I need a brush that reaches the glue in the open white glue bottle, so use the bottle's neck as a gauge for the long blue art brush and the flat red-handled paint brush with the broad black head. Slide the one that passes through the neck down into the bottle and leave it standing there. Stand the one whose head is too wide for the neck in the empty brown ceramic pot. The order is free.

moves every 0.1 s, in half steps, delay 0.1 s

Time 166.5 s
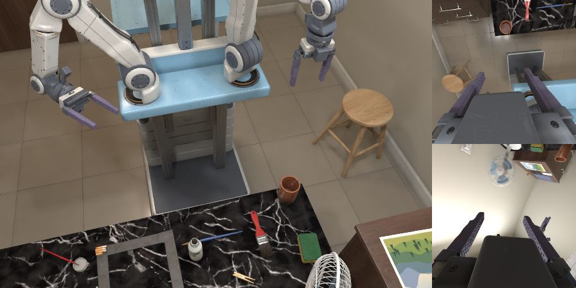C553 R420694421584507446552523583080e398625467 L566681446500600500403500476080e520616504

hold
R504502501498496501500
R510508499497488503497
R523518499491472505500
R536528502484454509500
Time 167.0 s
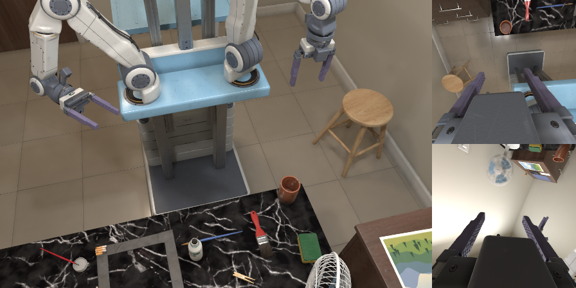C553 R422696421589507454543526587077e397626464 L566681446500600500403500476080e520616504

R545536505476440511500
R548540508472434512497
R550540512469432514500
R548540513468432512500
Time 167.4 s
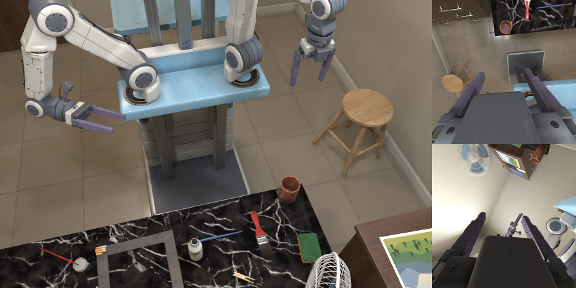C553 R429702422599509486510541591074e394631451 L566681446500600500403500476080e520616504

R546540513468432512500
R544542514467432510500
R542542515466432510500
R541544513465432508496
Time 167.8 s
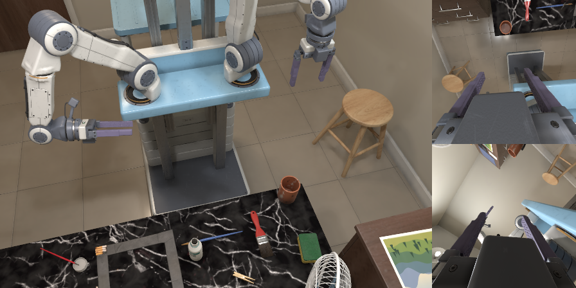C553 R438710425594517529467559573074e399635437 L566681446500600500403500476080e520616504

R541546511467432508500
R540548509467430508500
R540550507467432510500
R539552505466432510497
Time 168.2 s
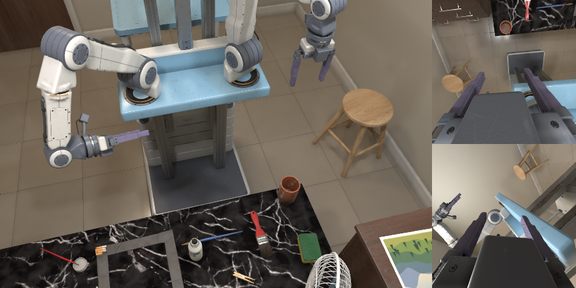C553 R444718426577528557442568545070e411638427 L566681446500600500403500476080e520616504

R540554503466432510500
R540558501467432510500
R541558498467432510500
R540560494466432510497
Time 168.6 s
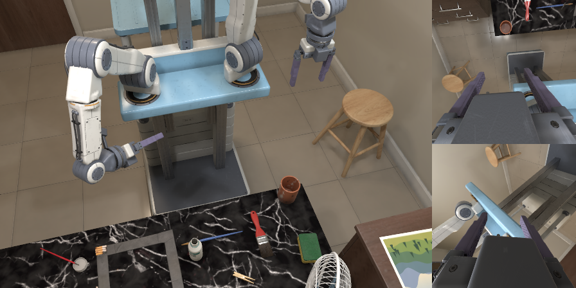C553 R452729427543548577427568498064e426639421 L566681446500600500403500476080e520616504

R543560491466432510500
R543562489464432511500
R544562487464434511500
R545560484464434511500
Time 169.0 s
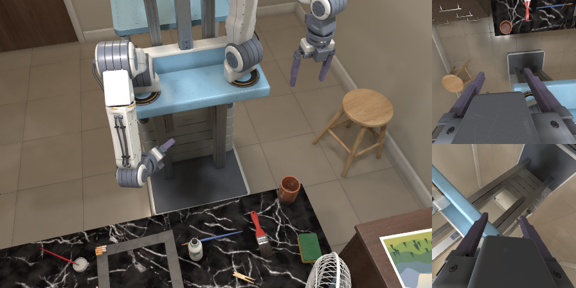C553 R459738425512564576431560460064e443640421 L566681446500600500403500476080e520616504

R547558482464434511500
R548558479464434511496
R549556477463434509500
R553554474463434509496
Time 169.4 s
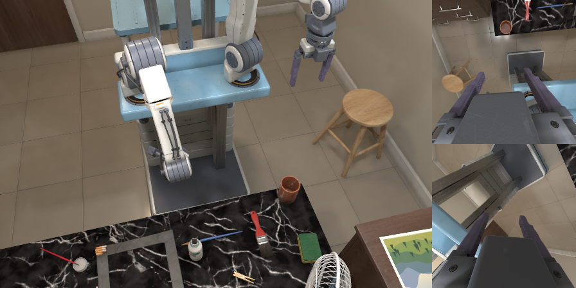C553 R467748422479578559451544424060e460641425 L566681446500600500403500476080e520616504

R555552473462432507500
R555550473462432507500
R555546473464432506500
R557544473464432506497
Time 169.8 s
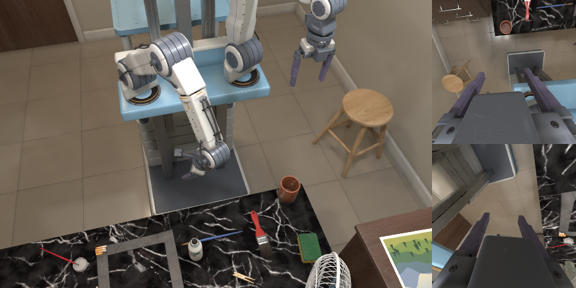C553 R476757417457586527486523404058e474643432 L566681446500600500403500476080e520616504

R558542472467430508500
R558540470469430507500
R560536470471430509500
R560534470473428508500
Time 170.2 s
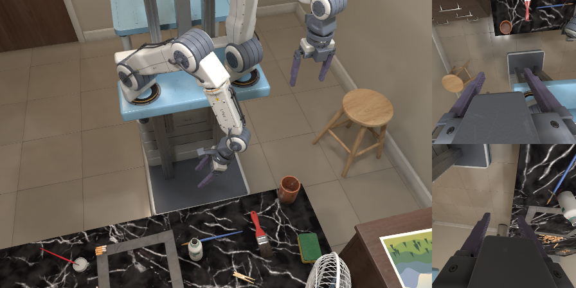C553 R486764412449586490526505404055e486648440 L566681446500600500403500476080e520616504

R562532469474428510500
R562530469476428509500
R564530468476428511500
R566530468477426513500
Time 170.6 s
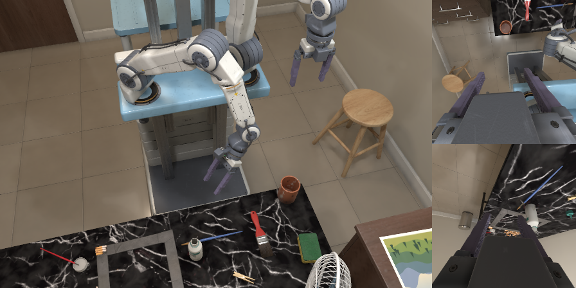C553 R497770406456579457565495424055e496654448 L566681446500600500403500476080e520616504

R570530469477426513500
R572528470479426513500
R577530473479426513500
R580532476479426513500
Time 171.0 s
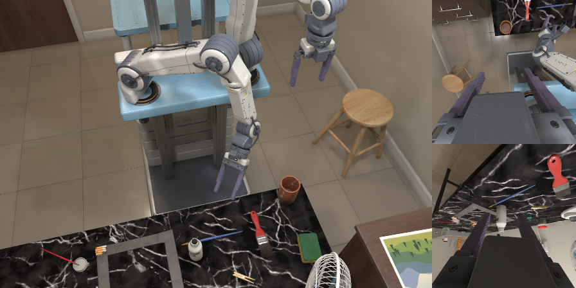C553 R509775401474568432591494460055e503662453 L566681446500600500403500476080e520616504

R586536481478426511500
R590538486478426511500
R589540492481430508500
R584544496483436505500
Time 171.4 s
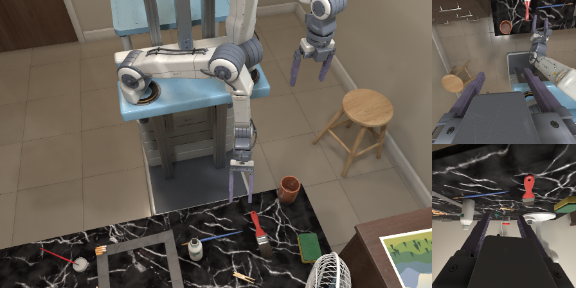C553 R524782398503558419600498503055e508673455 L566681446500600500403500476080e520616504

R568540496488448502500
R547536496492464500500
R525524494496478499500
R511514497498490499500
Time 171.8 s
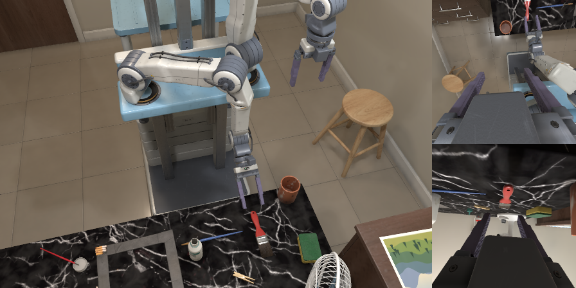C553 R534789398524554419596500528055e510681453 L566681446500600500403500476080e520616504

R503504497
hold
hold
R501520489500502500489
R504542478500506500500
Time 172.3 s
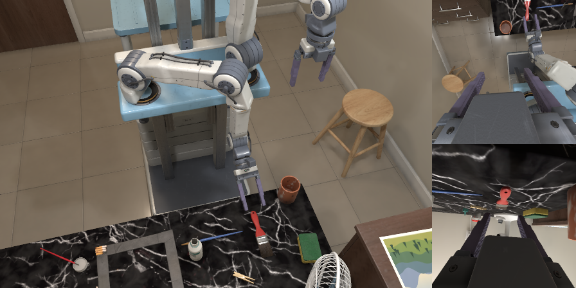C553 R534789398525553419596500529055e510683452 L566681446500600500403500476080e520616504

R505560469500508500500
R507560467500508500500
R506548471
R504536480
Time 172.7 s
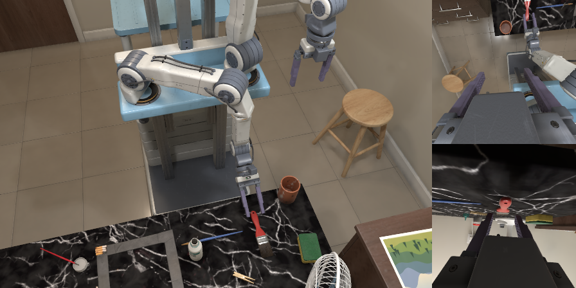C553 R535798393521553418597500525044e510693449 L566681446500600500403500476080e520616504

R503522489
R502512493500500500460
R501504498500500500460
R500500500500500500473
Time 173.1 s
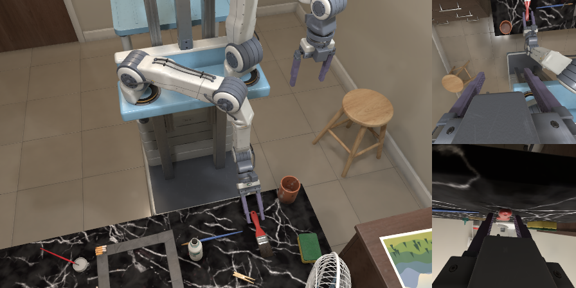C553 R536802390521553418597500524022e510696448 L566681446500600500403500476080e520616504

R500500500
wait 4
R500484500502502499500
R497462497504504499500
R486426488511514497500
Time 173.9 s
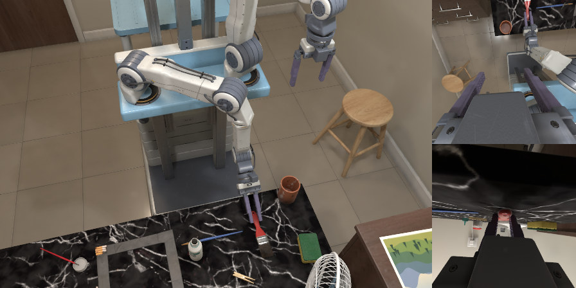C553 R536801390520553418597500524022e510694448 L566681446500600500403500476080e520616504

R468398478520526496500
R448382465529540493500
R433380457535550492500
R432390447534558488500
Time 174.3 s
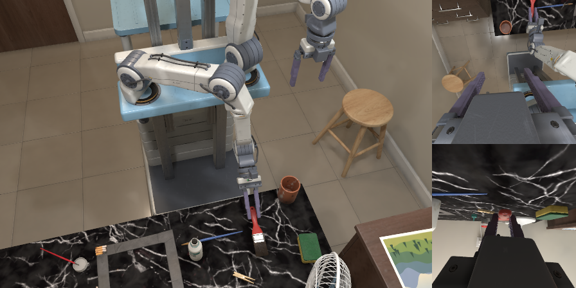C553 R529782385507565424600494503022e503671444 L566681446500600500403500476080e520616504

R437400442531558486500
R449414440529556485500
R456424442529552485500
R459430447528546483500
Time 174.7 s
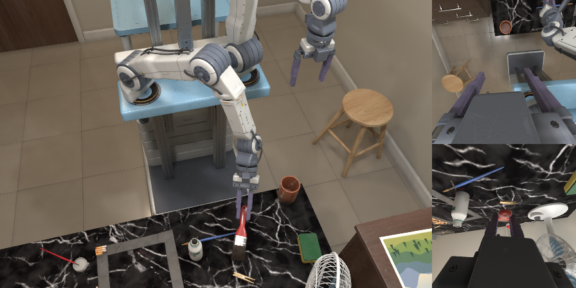C553 R520767376491577436595489472022e491656438 L566681446500600500403500476080e520616504

R458432452530542483500
R455430461533540478500
R451426469536540475500
R439420478538540468500
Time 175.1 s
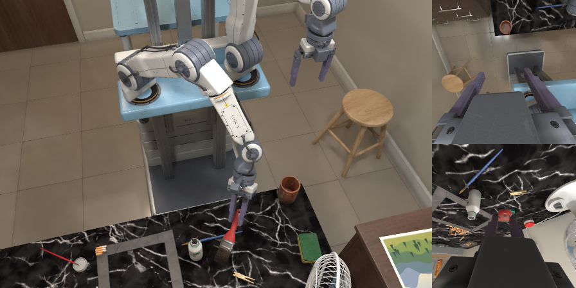C553 R512755368486588455583486446022e480648433 L566681446500600500403500476080e520616504

R431418485539540463500
R421420492540540459500
R418424499541542456500
R419436501540542453500
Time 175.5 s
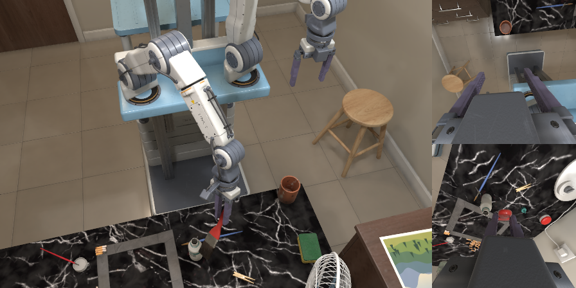C553 R498740365501598482561485422022e464639430 L566681446500600500403500476080e520616504

R425448501540542453500
R434466497540540451500
R445480489540538451500
R459496481536532452500
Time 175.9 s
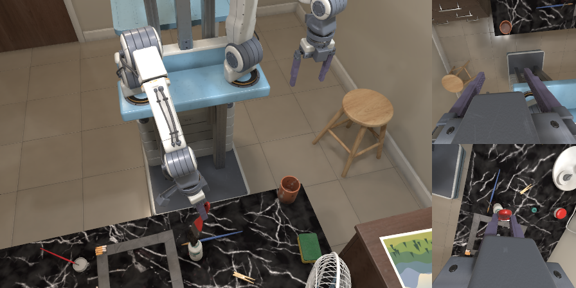C553 R487733365524597500539490409022e449637426 L566681446500600500403500476080e520616504

R470508476531524455500
R483518478523516464500
R491522484513510475500
R497516490
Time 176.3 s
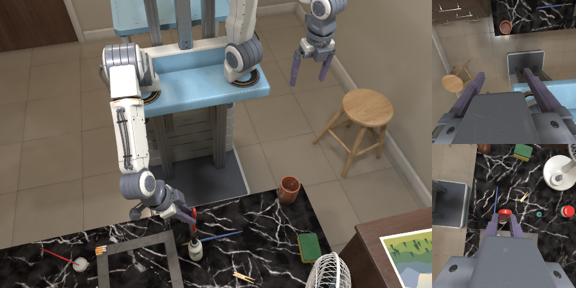C553 R482734361549587511525499403022e441644417 L566681446500600500403500476080e520616504

R499508496
hold
hold
hold
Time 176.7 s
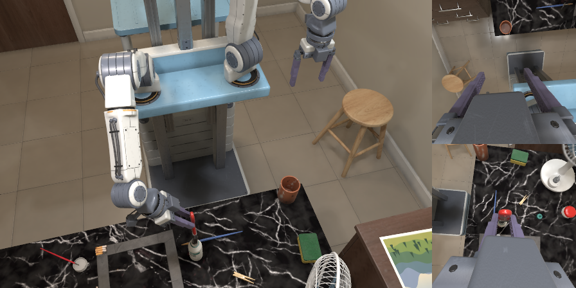C553 R481736361552585512523499403022e441645416 L566681446500600500403500476080e520616504

R501510502
R501518502502500501500
R501526502
R500526500
R500520500
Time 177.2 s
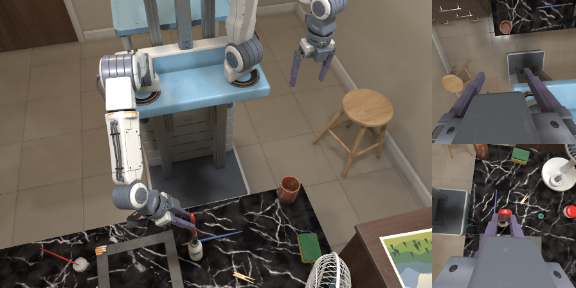C553 R482739361551585513523501403022e441646415 L566681446500600500403500476080e520616504

R500514500
hold
R501502502
R504488505500500500500
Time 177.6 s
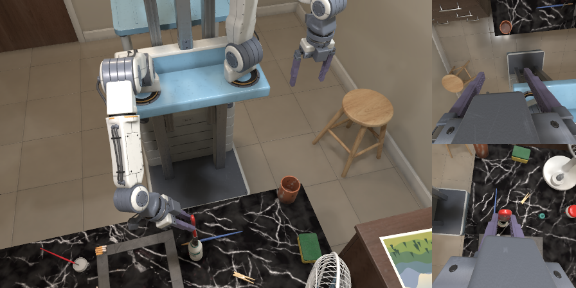C553 R482741361551585513523500403022e441647414 L566681446500600500403500476080e520616504

R514470511
R540440528499500498500
R568422546499500496500
R597426565
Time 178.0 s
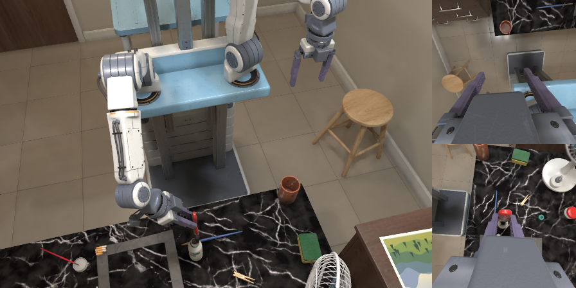C553 R485735364552585512523500403022e443641419 L566681446500600500403500476080e520616504

R614444574
R626474579502498501500
R633496581503498503500
R635514581
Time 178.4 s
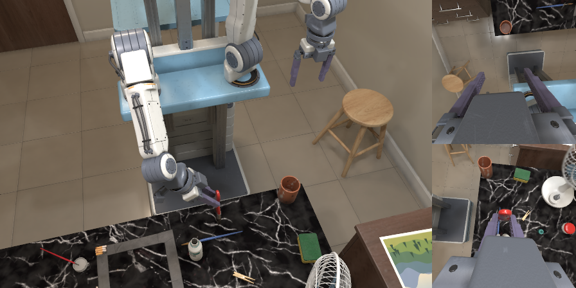C553 R505726376552585513524500403022e452635429 L566681446500600500403500476080e520616504

R633520581502498501500
R630520586502498499500
R629516589501498498500
R628512593501500496500
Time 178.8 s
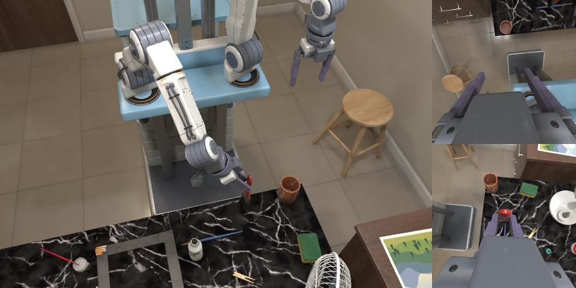C553 R528729391550585514525502403022e464636434 L566681446500600500403500476080e520616504

R627512596
R626518594
R623528591499502498500
R609544578
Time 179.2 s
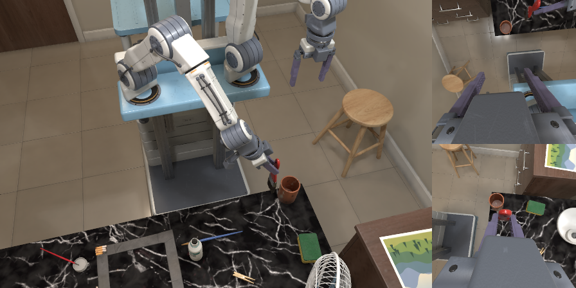C553 R550732407552584514525501403022e475638440 L566681446500600500403500476080e520616504

R592552564498502501500
R563550542
R538540524498500501500
R517524509
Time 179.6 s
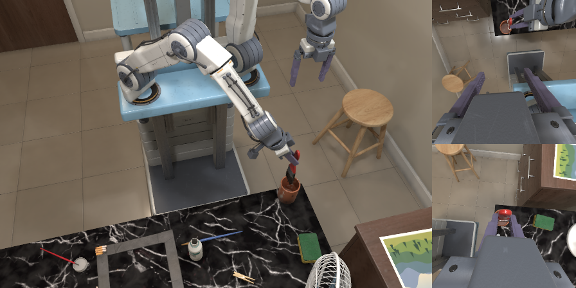C553 R565741418551585513524501403022e484644443 L566681446500600500403500476080e520616504

hold
hold
hold
R500510500
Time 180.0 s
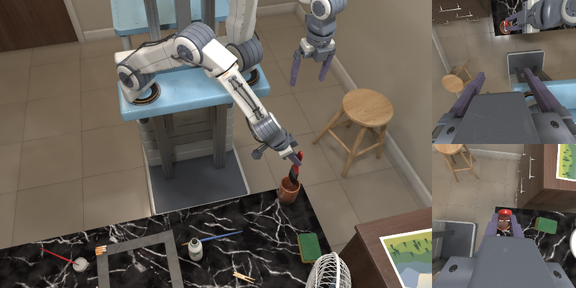C553 R567743418551585513524500403022e485645443 L566681446500600500403500476080e520616504

R500522500
R498538501
R496550499
R491562498499500498500
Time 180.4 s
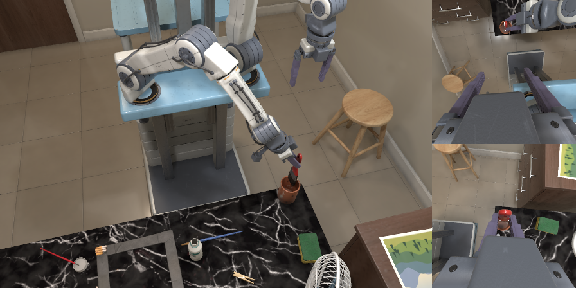C553 R567748419551585513524501403022e487647442 L566681446500600500403500476080e520616504

R488570495500500494500
R484574494502500491500
R479574494502500491500
R480566496502500491500
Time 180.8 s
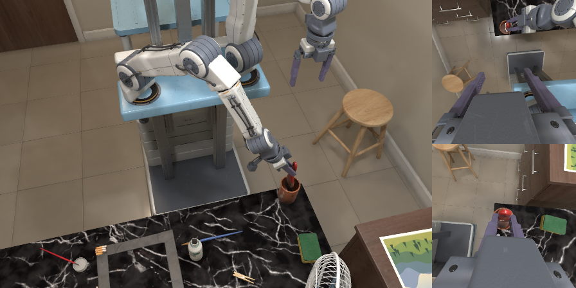C553 R564762418555582514524500403022e489654438 L566681446500600500403500476080e520616504

R480556496
R486542496500500494500
R489528499
R494516500
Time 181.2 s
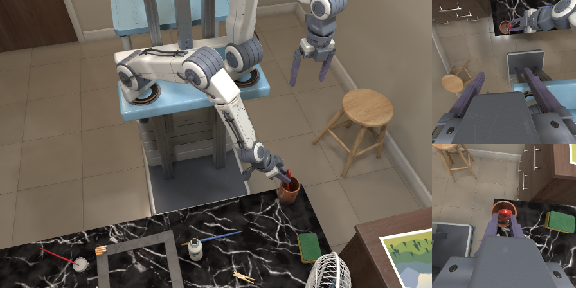C553 R562769417558580514524500403022e490658434 L566681446500600500403500476080e520616504

R496508499502500499530
hold
hold
hold
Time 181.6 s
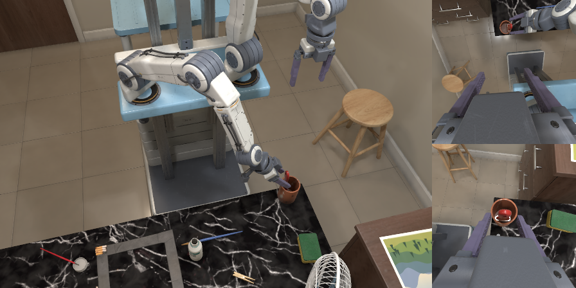C553 R561770417558580515524501403052e490659433 L566681446500600500403500476080e520616504

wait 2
R494484500498500499500 L494510493501496502496
R482464497 L487526485504492505492
R462428491 L476552468508484512500
R440406482500502500500 L463574453512476519496
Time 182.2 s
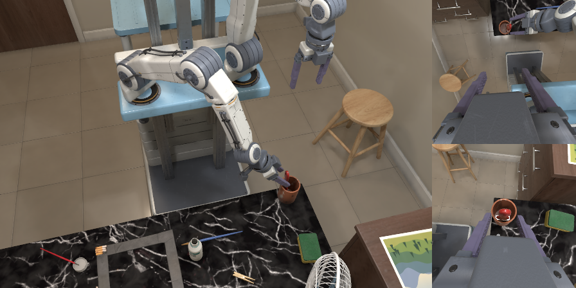C553 R558765416559580514524499403052e487654434 L564685444497600502404498472072e522616501

R414402465502510501500 L455590440514468525500
R392420447504520501500 L450596436515464529496
R374444433507530502500 L449598434515462529500
R366466427507536502500 L449598434515462529496
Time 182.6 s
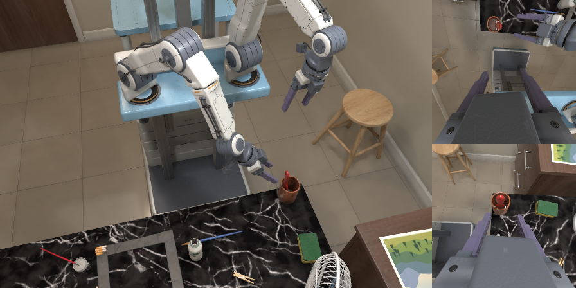C553 R542750408560580509514501401052e473641435 L556701433480598509413486453064e531617487

R359480425506538505500 L449598434514462527500
R356488424504538505500 L451598433516462526496
R354492425504538505500 L450598431516464525500
R355494426503536503500 L450598431515464523495
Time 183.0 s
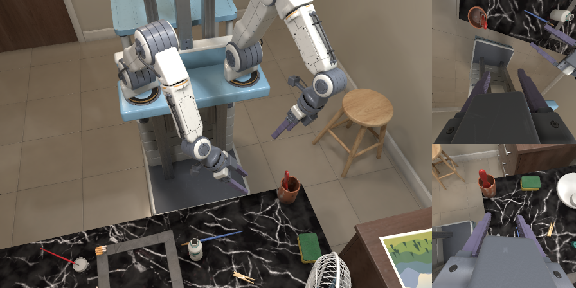C553 R517747395559581498491504400052e459635433 L547719422463592512429480433056e540624470

R355494426503536503500 L448598432515464521500
R355492426501536502500 L448598432513464521496
R355492428501536502500 L448598432513464521500
R354492429499534502500 L446596432513464521496
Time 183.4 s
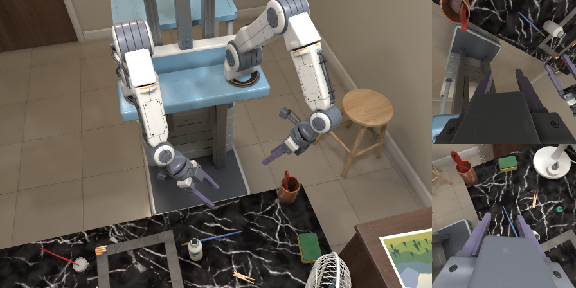C553 R492745382557581486470505405052e445632430 L538736410449585511448479418047e546634453

R354492431499534502500 L445596433515464523500
R352492431499534502500 L443596434513462523497
R351494434499536502500 L443596436514460525500
R349496434496536501500 L443596436514458525500
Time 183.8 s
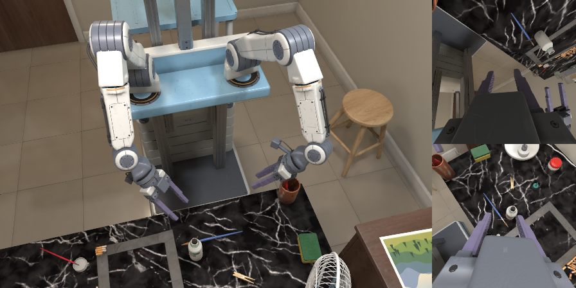C553 R466744370552581475451504413052e433632429 L528753398436576505470481406040e550649439

R348496437496538501500 L446598437516458526500
R348498439496538501500 L446600437517456528500
R347498441496538501500 L449602440517454528500
R350500445496538501500 L454602443517452528500
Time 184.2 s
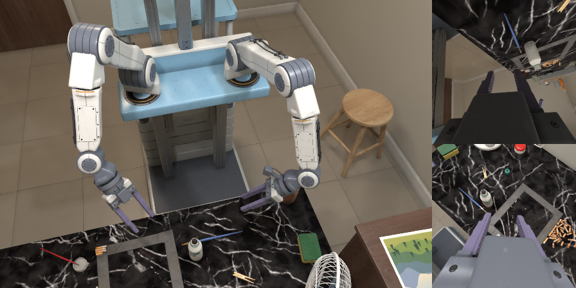C553 R440744360545581462433502426052e421634428 L519770388424565495498489401040e552668429

R359498448494536502500 L458598450514456525500
R376500456496532501500 L465588460511462522500
R406498465496522501500 L473566473506474515500
R435500478498514501500 L483544484505484509500
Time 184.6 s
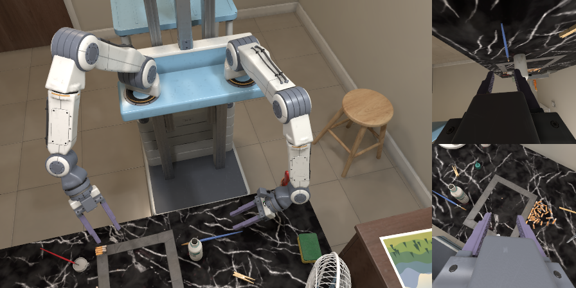C553 R418744351536580452420501440052e412637427 L512786380418555482521499402040e552686424

R467498489498508501500 L491522492
R486498496
hold
hold
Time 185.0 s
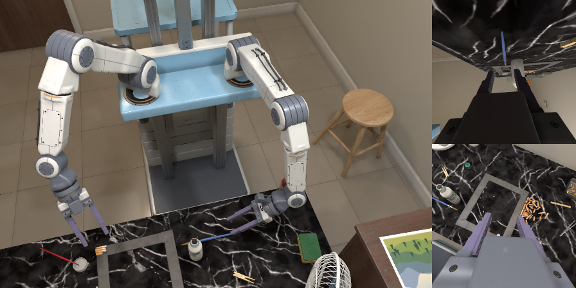C553 R413743350535580450418500443052e411638427 L511789379418553480524501403040e552689423

hold
L488520493498500499486
L474542489
L463560488
L462562491
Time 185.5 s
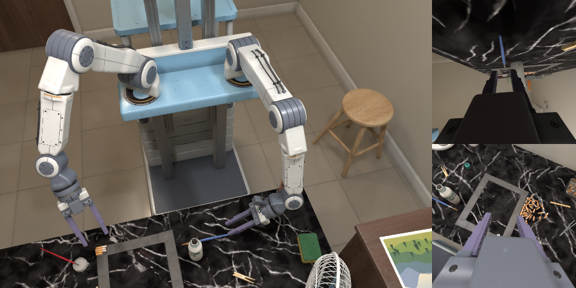C553 R413743350535580450418500443052e411638427 L507795378418554480524500403026e549694422

R500500500 L471550492
L477538494
L489522497
L493512498500500500474
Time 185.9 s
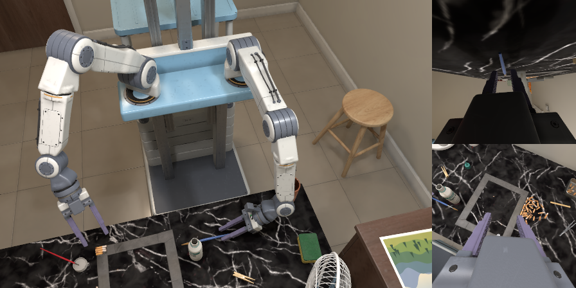C553 R413743350535580450418500443052e411638427 L503802377418554479524500403026e546702421

hold
hold
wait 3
L499482502502502499500
L494462508503508495500
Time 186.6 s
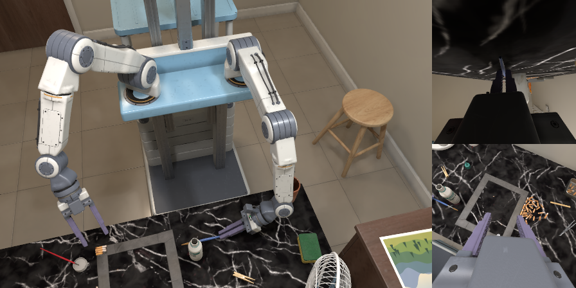C553 R413743350535580450418500443052e411638427 L503803377418554480524500403006e546702421

L479426519506522486500
L462400532511536474500
L455382532511548459500
L457376525508552450500
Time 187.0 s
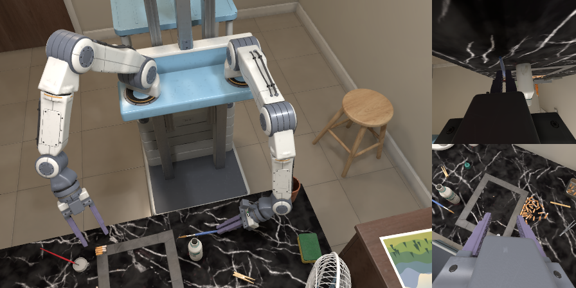C553 R413743350535580450418500443052e411638427 L498790380422562493511502401006e539683421

L463370496500546444500
L468366470493538442500
L469360447484526440500
L468362441482520441500
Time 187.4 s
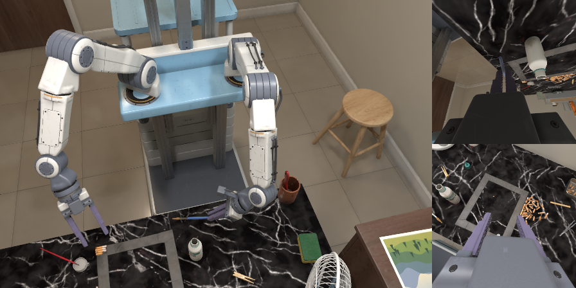C553 R413743350535580450418500443052e411638427 L492767379447584510485502401006e523661427

L466372448479518437500
L467386460477518432500
L474404468474520428500
L479416471473522429500
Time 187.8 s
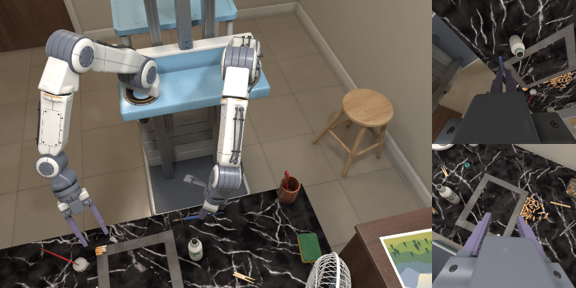C553 R413743350535580450418500443052e411638427 L486746371483599503473498404006e508650435

L482430468473522429500
L481440464471520429500
L483456463474516433500
L486474467478512440500
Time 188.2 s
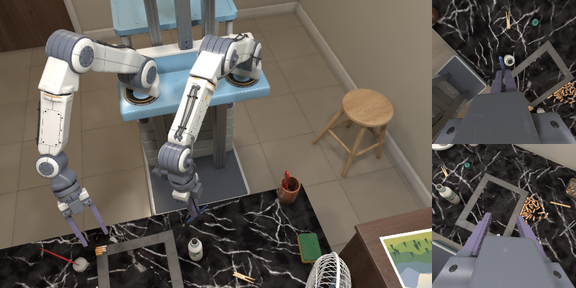C553 R413743350535580450418500443052e411638427 L482733365529594483459497409006e494652439

L491498476484506455500
L496514487491504471500
L498516494
hold
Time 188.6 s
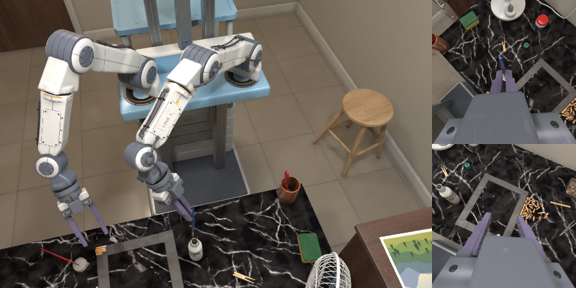C553 R413743350535580450418500443052e411638427 L481733361547585476456500410006e487659438

L500504500499500498500
hold
hold
L500508500
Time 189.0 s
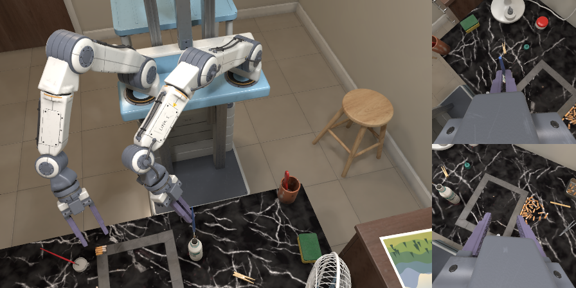C553 R413743350535580450418500443052e411638427 L481734361548584476456500410006e486660437

L499518498501500502500
L499528498
L500534500
L501544502
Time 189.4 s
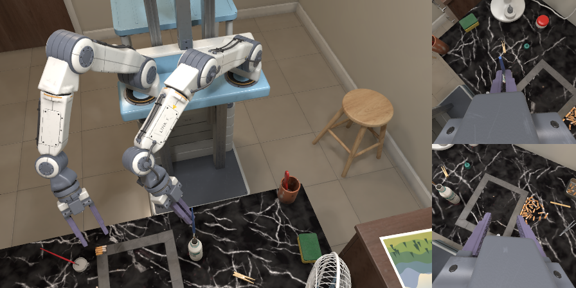C553 R413743350535580450418500443052e411638427 L481738361548585476456500410006e486661437

L500556500
L500570500
L500582500
L500592500
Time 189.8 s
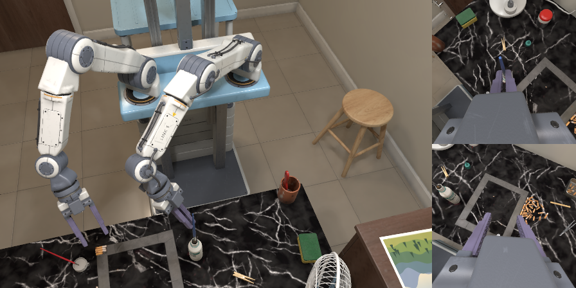C553 R413743350535580450418500443052e411638427 L481747361548585476456500410006e485666435

L500592500
L500582500
L500566500
L500548500
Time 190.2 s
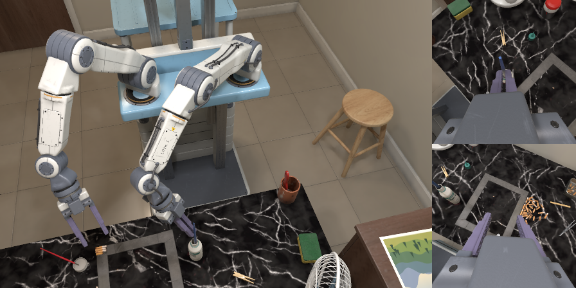C553 R413743350535580450418500443052e411638427 L481764361548585476456500410006e483675432

L500532500
L500518500
L500508500500500500530
hold
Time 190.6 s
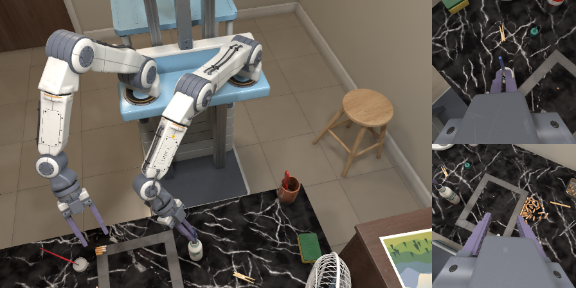C553 R413743350535580450418500443052e411638427 L481768361548585476455500410006e483678431

hold
hold
hold
hold
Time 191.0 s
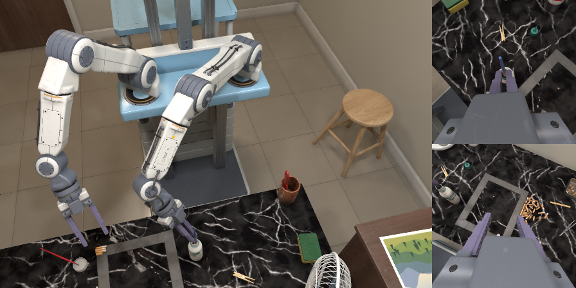C553 R413743350535580450418500443052e411638427 L481768361548585476456500410035e483678431

hold
hold
hold
L493484504
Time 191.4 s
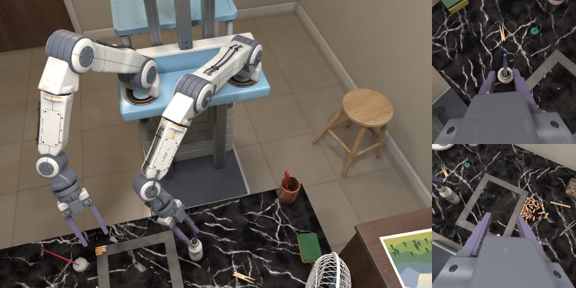C553 R413743350535580450418500443052e411638427 L481768361548585476456500410036e483678431

L484464509
L465426517
L452398523
L447384526
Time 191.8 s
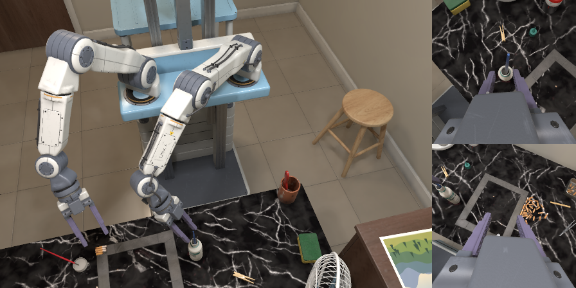C553 R413743350535580450418500443052e411638427 L478761363548585476456500410036e481672434

L451390525
L462416520
L475442514
L488470508
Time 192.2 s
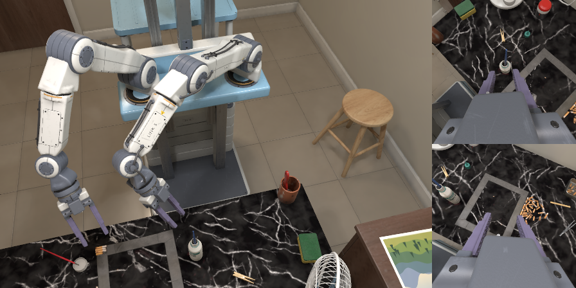C553 R413743350535580450418500443052e411638427 L469743367547585476455499411036e479665439

hold
hold
hold
L500500500
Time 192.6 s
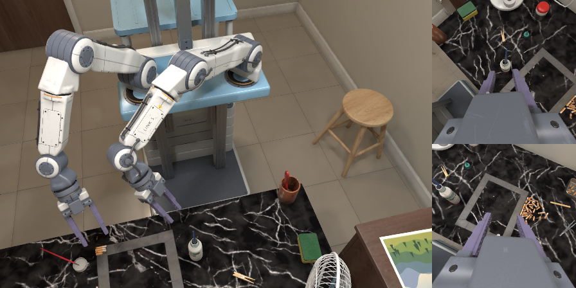C553 R413743350535580450418500443052e411638427 L469740367548585476456500410036e479664439

hold
hold
hold
hold
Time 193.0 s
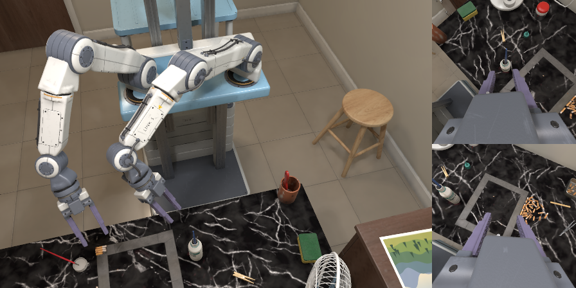C553 R413743350535580450418500443052e411638427 L468741367548585476456500410036e479664439

hold
hold
hold
hold
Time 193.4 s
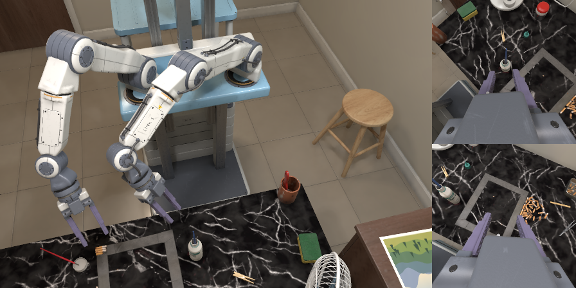C553 R413743350535580450418500443052e411638427 L468741367548585476456500410036e479664439

hold
hold
hold
hold
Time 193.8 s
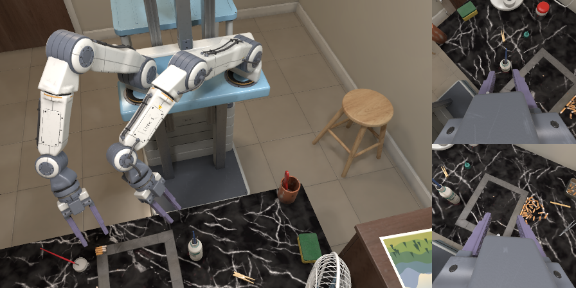C553 R413743350535580450418500443052e411638427 L468741367548585476456500410036e479664439

done
